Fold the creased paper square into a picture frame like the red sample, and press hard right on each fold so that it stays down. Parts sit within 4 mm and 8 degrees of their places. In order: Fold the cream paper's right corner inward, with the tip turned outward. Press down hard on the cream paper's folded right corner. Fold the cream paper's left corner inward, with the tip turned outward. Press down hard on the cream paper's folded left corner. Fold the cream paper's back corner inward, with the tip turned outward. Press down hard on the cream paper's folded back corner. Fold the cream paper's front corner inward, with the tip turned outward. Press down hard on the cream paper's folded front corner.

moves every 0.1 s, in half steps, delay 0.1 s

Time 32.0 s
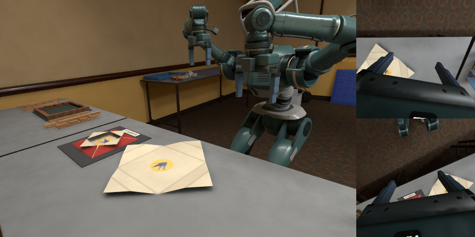C518 R524519499500600501553501415110e522476573 L557540406500600500553500415110e631498411

hold
B503501501
B510504503
B520508507
B531512511
B541516514
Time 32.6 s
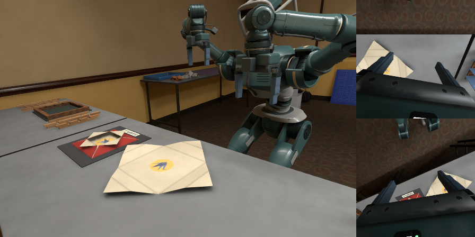C518 R521518493500600501554501416110e519476568 L556539401500600499554499416110e630498408

B549519516
B555521518
B560523520
B563525521
B565526522
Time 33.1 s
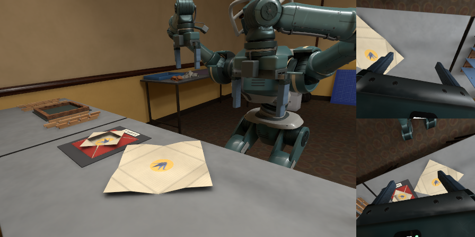C518 R507519463500600501559501420110e501476540 L547539373500600500559499420110e621498386

B564526522
B563525521
B559524520
B553521518
B546518516
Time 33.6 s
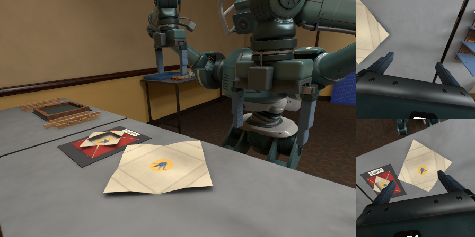C518 R493519425500600501565501424110e481476501 L540540338500600500565500424110e613498357

B538515513
B528511510
B518507506
B508503503
hold
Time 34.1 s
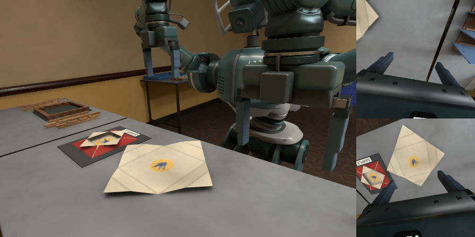C518 R488519406500600501568501427110e471476479 L538540322500600500568500427110e609498341

hold
hold
hold
R485512514501500503460 L487508521502500501460
R468526527505500504460 L474514546503498503460
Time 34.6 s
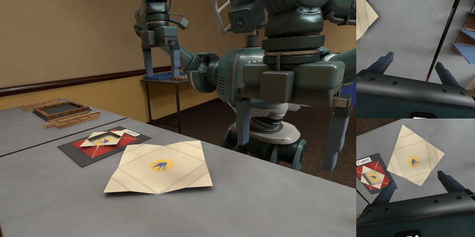C518 R488519407499600501568501427109e471476479 L538540322500600500568500427109e609498341

R453540540507498504460 L461522567503498503460
R445548545506498506460 L456526576503498503460
R444552549506498506460e474522546 L452530583503500503460
R444552549506500506460e479520544 L452530583505500504460
R445554547506500506460 L452532583505498504460e463494505
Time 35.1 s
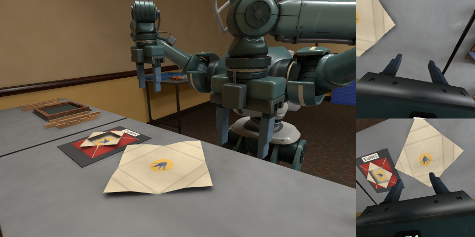C518 R475530418495600506569508428065e465481487 L527546341497600503569504428064e604498340

R448556544506498506460 L455532580505498504460e460494506
R448560544506498506460 L455534580503498503460
R450562543506500506460 L455536580503498503460
R451566541506500506467 L453538579504498506467
R454568538506498508500 L453540579
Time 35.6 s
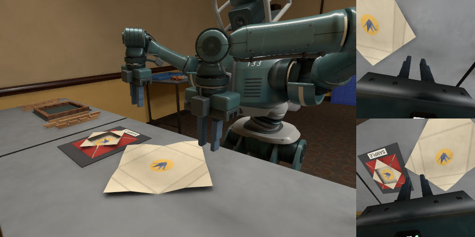C518 R461546430489599512569516429020e460488497 L515555362494600506570508429019e592498342

R459570535508498509500 L456542576505500504500e444504516
R462572534508498507500e491524516 L457548574505500504500
R465576529506500506500 L458554570504498506500
R471580524506500506500 L461560567
R477580518506498506500 L467562557503498503500
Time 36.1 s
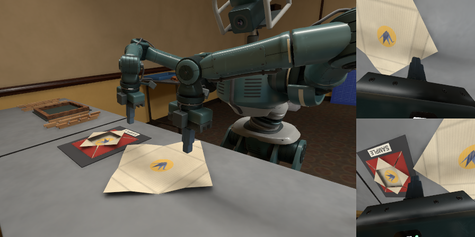C518 R451565438483597518568525431000e456496502 L503568382490599510570514430000e577500346

R486574512504498506500 L473564544503498503500
R491562508504500506500 L482560530503498505500
R495546503503500505500 L491548516503500505500
R498528499 L498528506
hold
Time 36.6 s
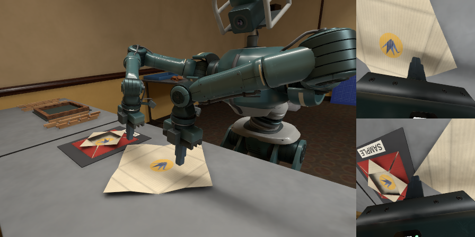C518 R448582441478595521568531433000e454503500 L498582391488598512571517431000e568507348

R502500501500500500500
hold
R500498500
hold
L500500500
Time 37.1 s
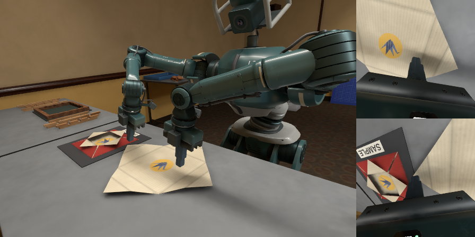C518 R448582441478595521568531433000e453504499 L498583391487598512570518431000e568508348

R500498500
hold
hold
hold
L498514499
L498528499
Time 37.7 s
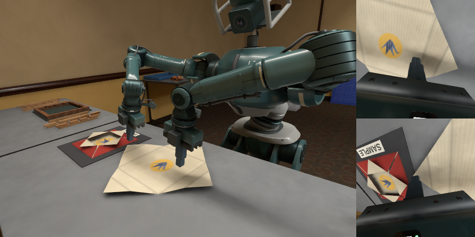C518 R448582441478595521568531433000e453503500 L498583391487598512570518431000e568508348

L500538500
L500538500
L500530500
L500522500
L500512500
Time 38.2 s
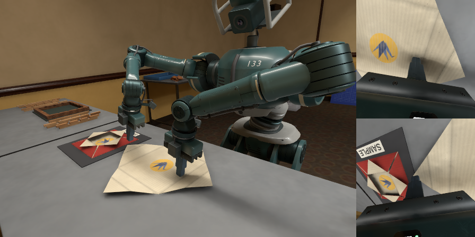C518 R448582441478595521568531433000e453503500 L498591391487598512571518431000e566513348

hold
R498502499
hold
L503510497e500500500
R498506499 L521510480e521498488
R498512499 L540510461e541496478
R500514500 L549510453
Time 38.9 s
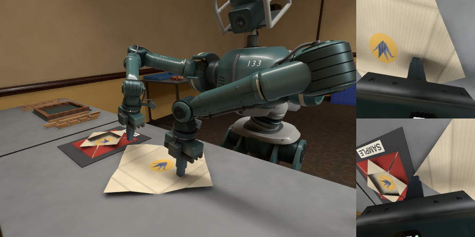C518 R448582441478595521568531433000e453504499 L499591390487598512570518431000e567512347

R500514500 L545512458
L530512474
hold
L508510496
hold
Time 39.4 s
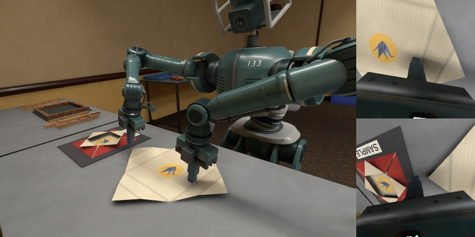C518 R448585441478595521568531433000e453505499 L506591382486598512570519431000e577512343

hold
hold
hold
R501502498
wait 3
R500510494 L503516497
R501520490500498500500 L499520497
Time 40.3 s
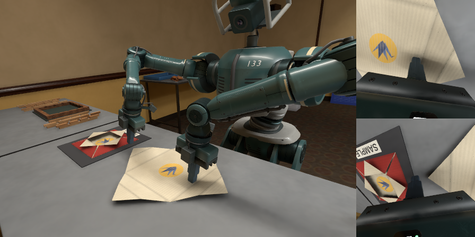C518 R448585441478595521568531433000e453505499 L506591382486598512570519431000e577512342

R501530490 L499522497
R500532494
R499528497
R499520497
hold
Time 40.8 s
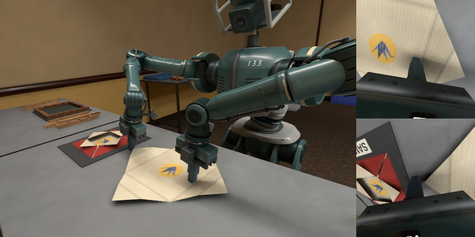C518 R448591440477595521568531434000e452508496 L506591382487598512570518431000e576512343

hold
R513506485501500498500
R528504473
R541504459502500501500
R545502452505500504500
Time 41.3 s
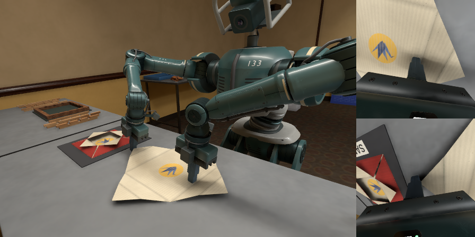C518 R452591437477595522568532434000e452508492 L506591382487598512570517431000e576512343

R548502438505498504500
R543502432
R544496435495500496500
R545492441492500491500
R540478448487500487500
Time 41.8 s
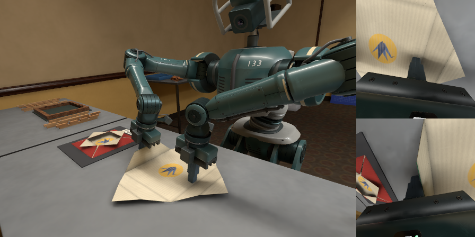C518 R463590422476594523568534435000e455508475 L506591382487598512571518431000e576512343

R538478449485500482500
R535490450481500481500e501502496
R536506449482500479500e500510494
R534518454485500482500
R527526463487500487500
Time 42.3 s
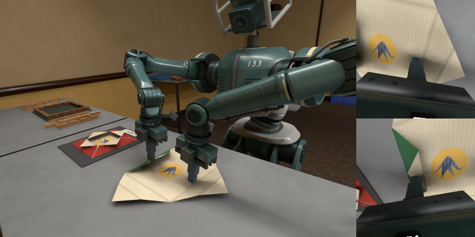C518 R473588409491599509572513431000e456508471 L506591382487598512571517431000e576512343

R516532476
R503536490
R499526497
R498524499501500498500
hold
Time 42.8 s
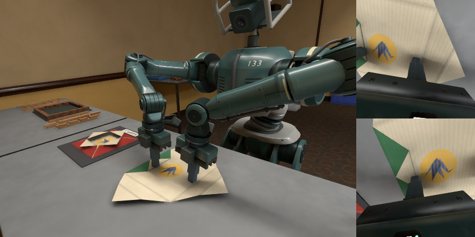C518 R476592405494600505572508431000e456512469 L506591382487598512570517431000e576512343

hold
R498526499
R499528497
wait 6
R501528498
hold
hold
hold
hold
R499526497
R497510497499498497500
R490494497499496497500
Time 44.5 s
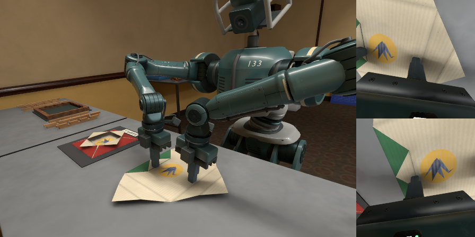C518 R476592405494600505572508431000e456512469 L506591382487598512571518431000e576512343

R468492502494496494500
R446494510489500490500
R439502518486500485500
R450508519488500486500
R468522513492500491500
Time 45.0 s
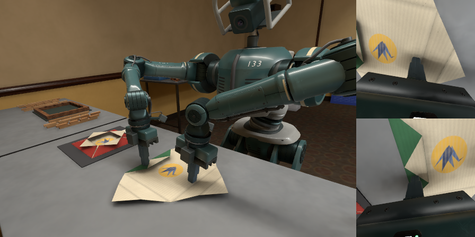C518 R467591407503600497574496432000e453514478 L506591382487598512571518431000e576512343

R488532505e497508510
R498528499e500506494
Re500508494
hold
hold
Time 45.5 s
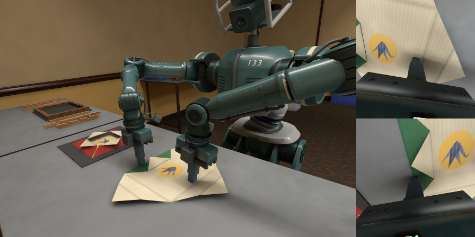C518 R464592409505600495573492432000e452516482 L506591382487598512570518431000e576512343

R498528499 L498502499
R499528497 L501482498499500497500
L508462490494500492500
L520450477488500486500
L537456457483500480500
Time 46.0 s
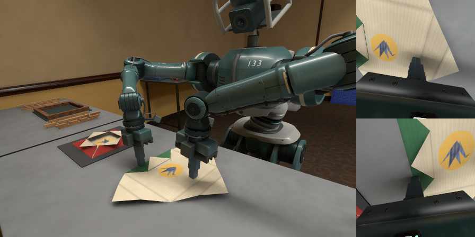C518 R464592408505600495573493432000e452516482 L508586381491599509571513431000e576509343

L555466442480500479500e524458504
L565482431478498478500
L567492429478498476500
L565508431478498476500
L559522435480500479500
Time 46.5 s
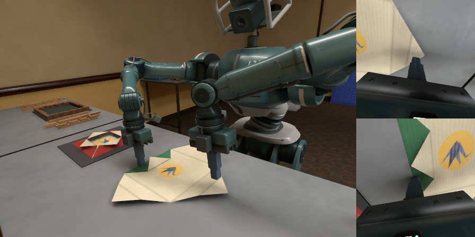C518 R464592408505600495573493432000e452516482 L523579365510599490572486432000e582501343

R500528500 L543538451483500482500
L527550469486498485500
R500526500 L509552486e473514504
R500522500 L499542497497500495500
L496524501
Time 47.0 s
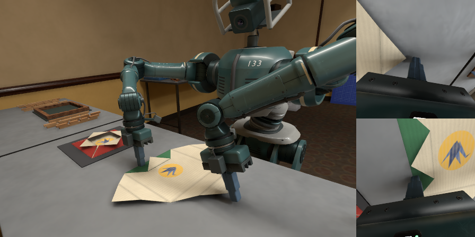C518 R464592408505600495573493432000e452516482 L532589357522595479570470435000e582503343

hold
hold
L485504514
R501522498 L470502528
L457502543498500499500
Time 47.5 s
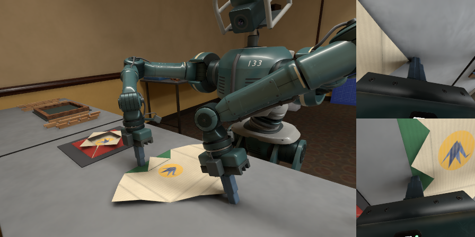C518 R464592408505600495573493432000e452516482 L530591358523595478569468435000e579504343

L453502548495500496500
L454502557496500494500
L456500564
L456496565505502504500
L455492559510502509500
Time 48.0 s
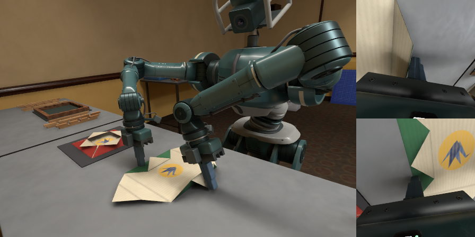C518 R464592408505600495573493432000e452516482 L519590372526594476568465436000e564505351

L457480549513500513500e487492513
L460480546516500516500e496492507
L460492546519500519500
L459508548519500519500
L463520543516500516500
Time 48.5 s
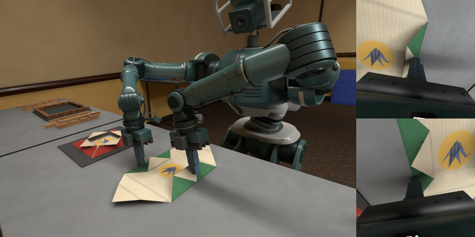C518 R464592408505600495573493432000e452516482 L509587385513598488571483432000e560505354

L469526536513500513500
L482534522
L494534506503500503500
L498526499
hold
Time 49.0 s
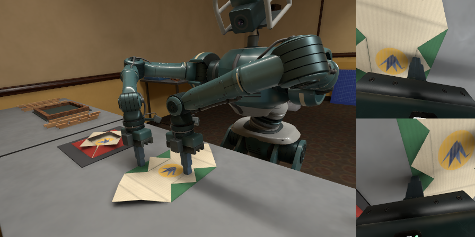C518 R464592408505600495573493433000e452516482 L504591392505600495572493431000e558509354

hold
L499526497
L499528497
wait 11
L499526497
L497510495
L502494494
L523492488504498506500
L546494481511498512500
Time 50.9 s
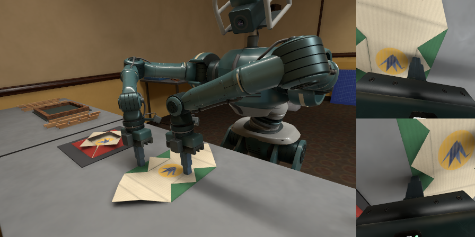C518 R464592408505600495573493432000e452516482 L504591391505600496572493431000e559509354

L554502476513500513500e577494451
L548508476513500513500e575500457
L530522485508500507500e544510474
L511534493
L500528500
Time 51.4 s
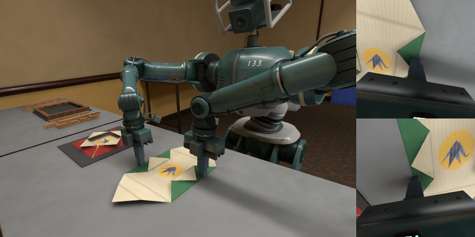C518 R464592408505600495573493432000e452516482 L515591387494600505573507432000e575509344

hold
hold
hold
hold
R502502501 L501528498
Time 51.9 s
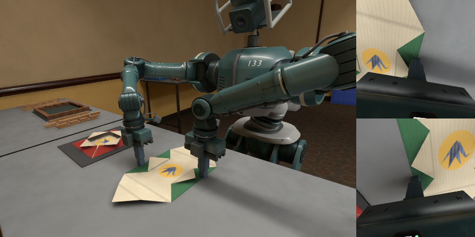C518 R464592408505600495573493432000e452516482 L515591387494600505573508432000e575509344

R501482498501504498500 L499528497
R497464489498518499500
R492458472494536500500
R487464449492550499500
R482472433490558499500
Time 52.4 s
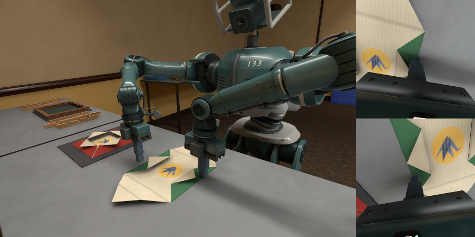C518 R464586406504600492564491424000e452513482 L515591387494600505573507432000e575509344

R479480424490558499500e514486450
R478484419490558499500
R478490419490558499500
R476496419490560499500
R475500420490558499500
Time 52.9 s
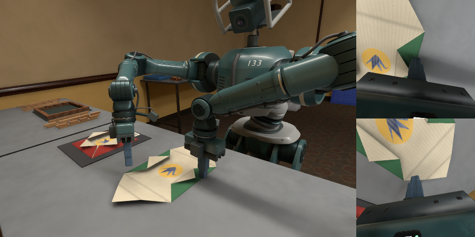C518 R459580387498598483517483403000e456511470 L515591387494600505573507432000e575509344

R477504421490558499500
R478508419490558499500 L499524497
R478512419490558499500 L499522497
R479518422490556499500
R482526427490554499500
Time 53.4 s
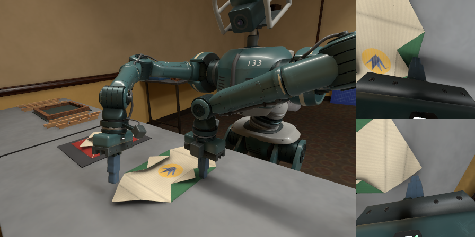C518 R453581366488597477466475409000e465514452 L515591387495600505573507432000e575509344

R487536443491546501500
R491544463493538502500
R497546484496522501500
R501542496
R500524500500500500500
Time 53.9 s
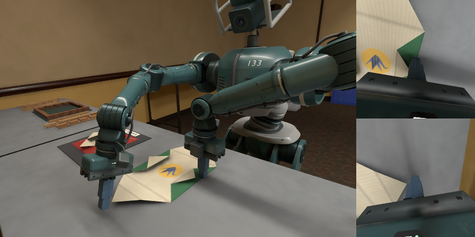C518 R451589354479595477436469430000e475522439 L515591387495600505573507432000e575509344

hold
R498506499
hold
R499506502
R508504515
R520504530 L499522497
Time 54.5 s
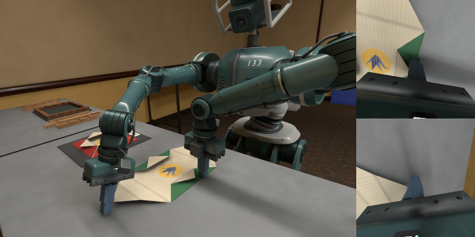C518 R451592354479595477436469430000e475523439 L515591387494600505573507432000e575509344

R533502542499500502500e467456542
R538502550496500505500e466454548
R537502560e467456550
R537502567497500501500
R538496565503500497500
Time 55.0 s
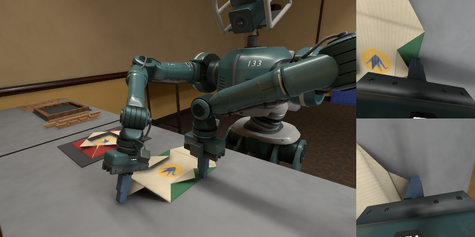C518 R459591365476594474437465431000e466514450 L515591387495600505573507432000e575509344

R541494562511500491500
R538480552515500486500
R537480548518500485500
R534494549521500482500
R534510549521500480500
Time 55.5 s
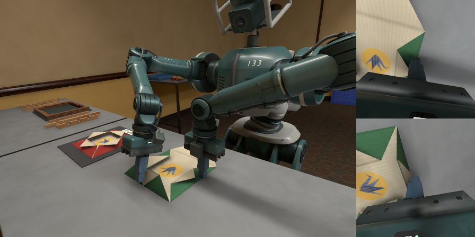C518 R469587381483597481434475429000e462507459 L515591387494600505573508432000e575509344

R529520545518500483500
R526526538513500487500
R514534521e498510499
R504536506503500497500
R498526499
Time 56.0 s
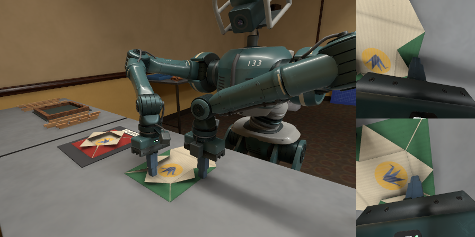C518 R476592391495600494432492427000e460509461 L515591387494600505573508432000e575509344

hold
R498526499
hold
hold
hold
R501528498
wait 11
R500526500
R499510502
R493496502503502499500
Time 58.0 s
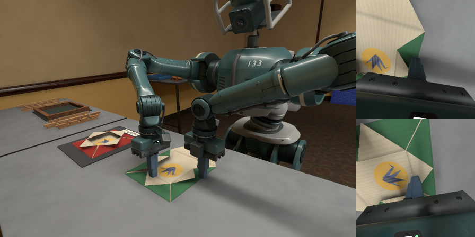C518 R476592391495600494432492427000e461509461 L515591387494600505573508432000e575510344

R472492495506502494500
R449492481510502489500
R443502475513500487500
R452510474513500487500
R470522482509500492500
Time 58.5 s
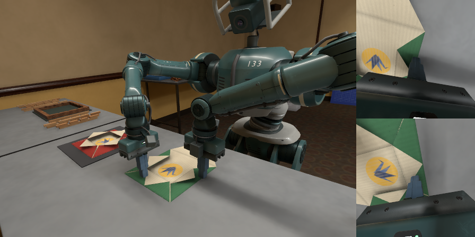C518 R468591389501600501431502427000e461512459 L515591387494600505573508432000e575510344

R488532492503500497500
R496528499
R496528499
hold
hold
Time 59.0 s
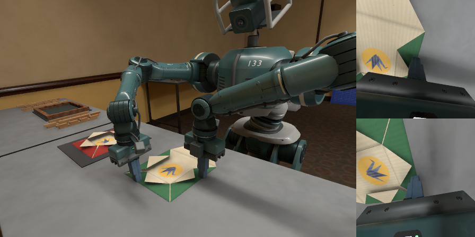C518 R465592387505600505431507428000e462516456 L515591387494600505573508432000e575510344

R498528499 L501500498
L500480500501496498500
R500528500 L501464511500482494500
L505458525499464489500
L510466545501450485500
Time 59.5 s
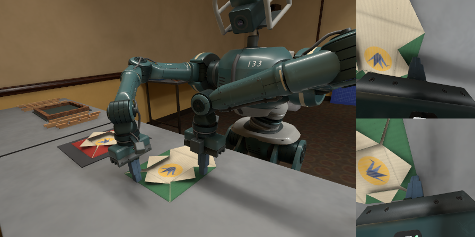C518 R465592387505600505431507428000e462516456 L515587388496600505576506436000e575507344

L517472563501444484500e465464531
L520480574501442484500
L519486576501442484500
L519492578501442484500
L521496578501440484500
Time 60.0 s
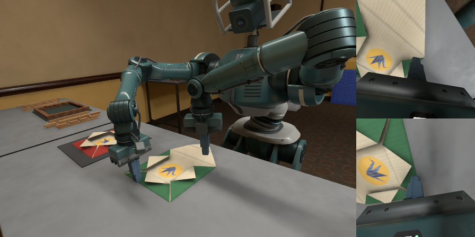C518 R465592387505600505431507428000e462515456 L520580404507600506598495479000e566500352

L521500578501440484500
L521502578501440484500e462486540
R500524500 L519506576501442484500e463486543
R500522500 L519510576501442484500
L516518573501444485500
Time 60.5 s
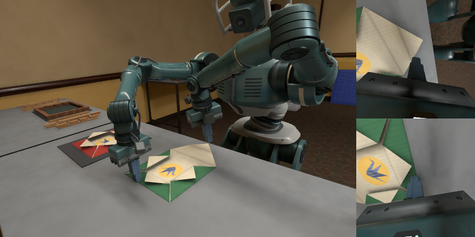C518 R465592387505600505431507428000e462515456 L526579425517598512593480531000e556496362

L516524568501448485500
L510534554502454488500
L503542535501464490500
L498542514502478494500
L496538501
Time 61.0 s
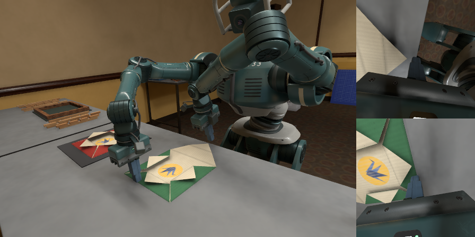C518 R465592387505600505431507428000e462515456 L529586441521595521568470566000e548497371

L496524494
hold
hold
R500522500 L486504485
L473502472
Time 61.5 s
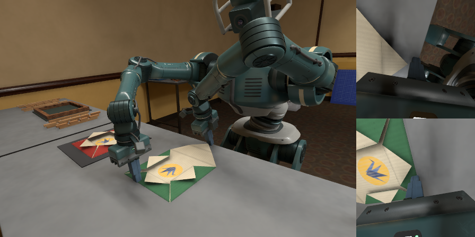C518 R465592387505600505431507428000e462515456 L529590441521595523566469569000e546499371

R501522498 L459502457503500499500
L455502450503500497500
L453502436504500495500
R500522500 L457500431e517514474
L458498429497500503500e516498482
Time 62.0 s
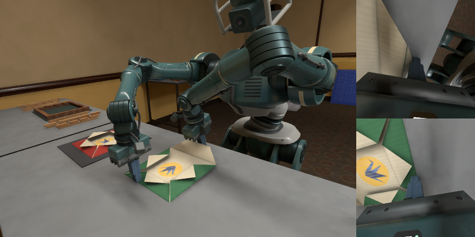C518 R465592387505600505431507428000e462515455 L520590431524594526565465568000e549504365

L456494435491500508500
L459482445487502513500
L460478449482500515500
L462490450479500518500
L462506450479500518500
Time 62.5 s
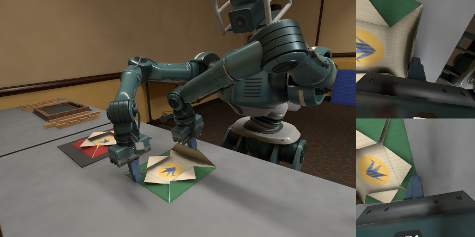C518 R465592386505600505431507428000e462515455 L510587416517597518567475570000e553501362

L466520451484500516500
L471526459487500513500
L483532475
L492534491
L499526497
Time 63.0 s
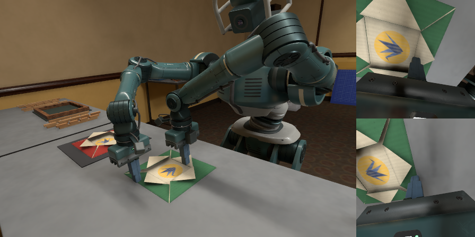C518 R465592386505600505431507428000e462515455 L503591405505600505569493572000e553499363

hold
hold
L499526497
L499528497
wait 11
L499524497
L502510494500502500500
L509494492
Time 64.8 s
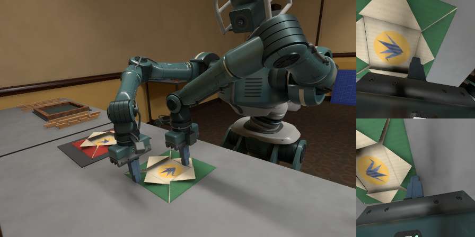C518 R464592386504600504431506428000e462516455 L503591405505600505569493572000e552500363

L530492499494502504500
L549494512489500509500e518450510
L555502520486500512500e511446525
L548508522487500513500e503454528
L529522514
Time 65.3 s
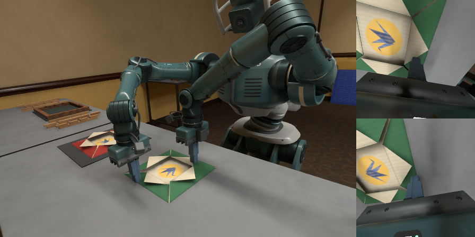C518 R464592386505600505431507428000e462515455 L511590407498600498570503572000e556492365

L511532506497500501500
L502528501
hold
hold
hold
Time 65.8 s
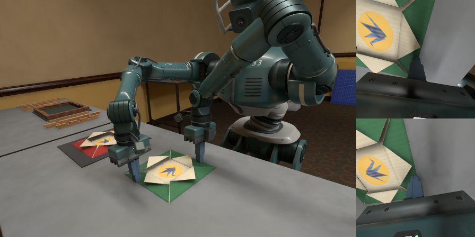C518 R464592386504600504431506428000e462515455 L515591409494600494570509571000e555488368

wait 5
R502520501
R502508501
R500492500
R500476500
R501460498
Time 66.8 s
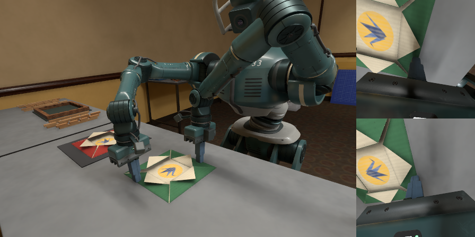C518 R465592386505600505431507428000e462515455 L515591409494600494570508571000e555489368

R501456498
R498460499 L502524501
R497468501 L502506501
R498476499 L502482501
R500486500 L502454501
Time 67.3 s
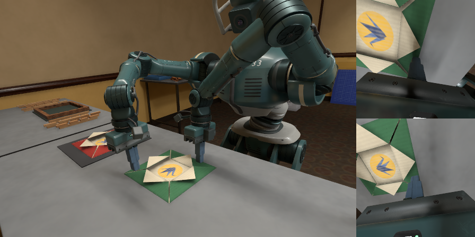C518 R465581386505600505431507428000e462510457 L515591409495600494570508571000e555489368

L500436500
L500456500
hold
hold
hold
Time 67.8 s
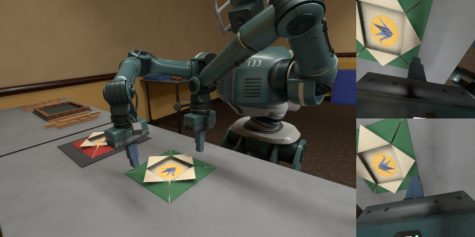C518 R465579386505600505431507428000e462509457 L515581409495600495570507571000e560484366

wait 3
R500502500 L500502500
hold
hold
R501480503500500500540 L503476499500500500540
R502458507500500500540 L509446492500500500540
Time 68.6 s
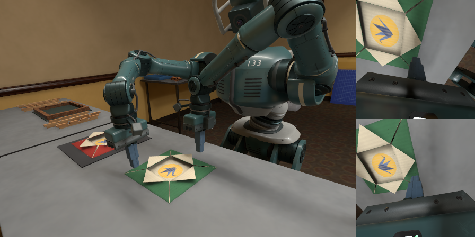C518 R465580386505600505431507428000e462509457 L515581409495600495570507571000e560484366

R503436516500500500540e502460520 L521422480500500500540e561464482
R505432529500500500540 L535420465500500500540e578464475
R507432542500500500540 L545426452500500500540e591472467
R508438553500500500540 L554434444500500500540e597484460
R510448560502500501540 L560448438501500498540e602496459
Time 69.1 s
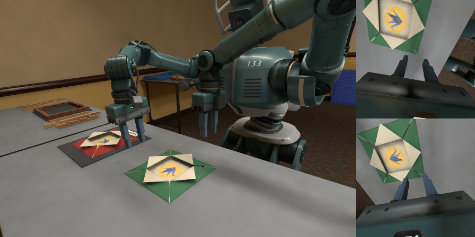C518 R466563393505600504431507428041e462500464 L523562400494600495570508571043e576477361

R512454565502500501540 L564456433501500498540e605504461
R512464565500500500540 L563466434501500498540e602512466
R511472563500500500540 L558472437500500500540e595518472
R510480554501500498537 L548480448500500500535e578520481
R507486542 L539486458
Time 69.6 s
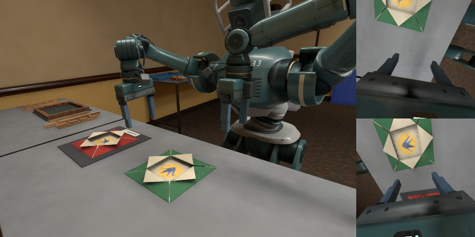C518 R469553410504600504431506428086e459493480 L539552384494600495570507571088e603479351

R505492525 L523494476499500497500
hold
R500500500502500501500
hold
hold
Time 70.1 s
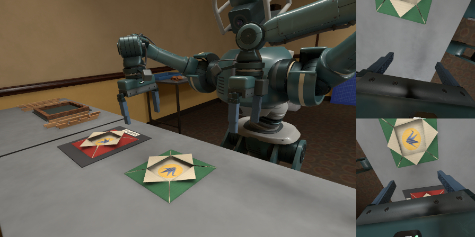C518 R469551414505600505431507428110e458492486 L543551380495600495570507571110e611481350

hold
hold
hold
hold
hold
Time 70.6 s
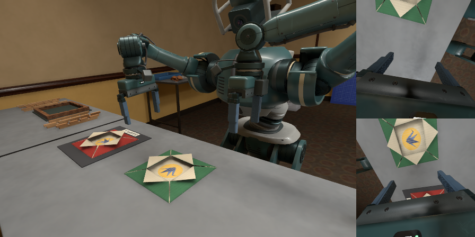C518 R469551414505600505431507428110e458492486 L543551380495600495570507571110e611481350

hold
hold
hold
hold
hold
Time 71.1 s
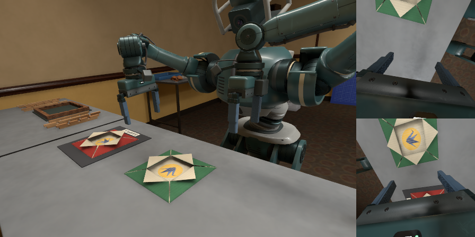C518 R469551414505600505431507428110e458492486 L543551380495600495570507571110e611481350

done
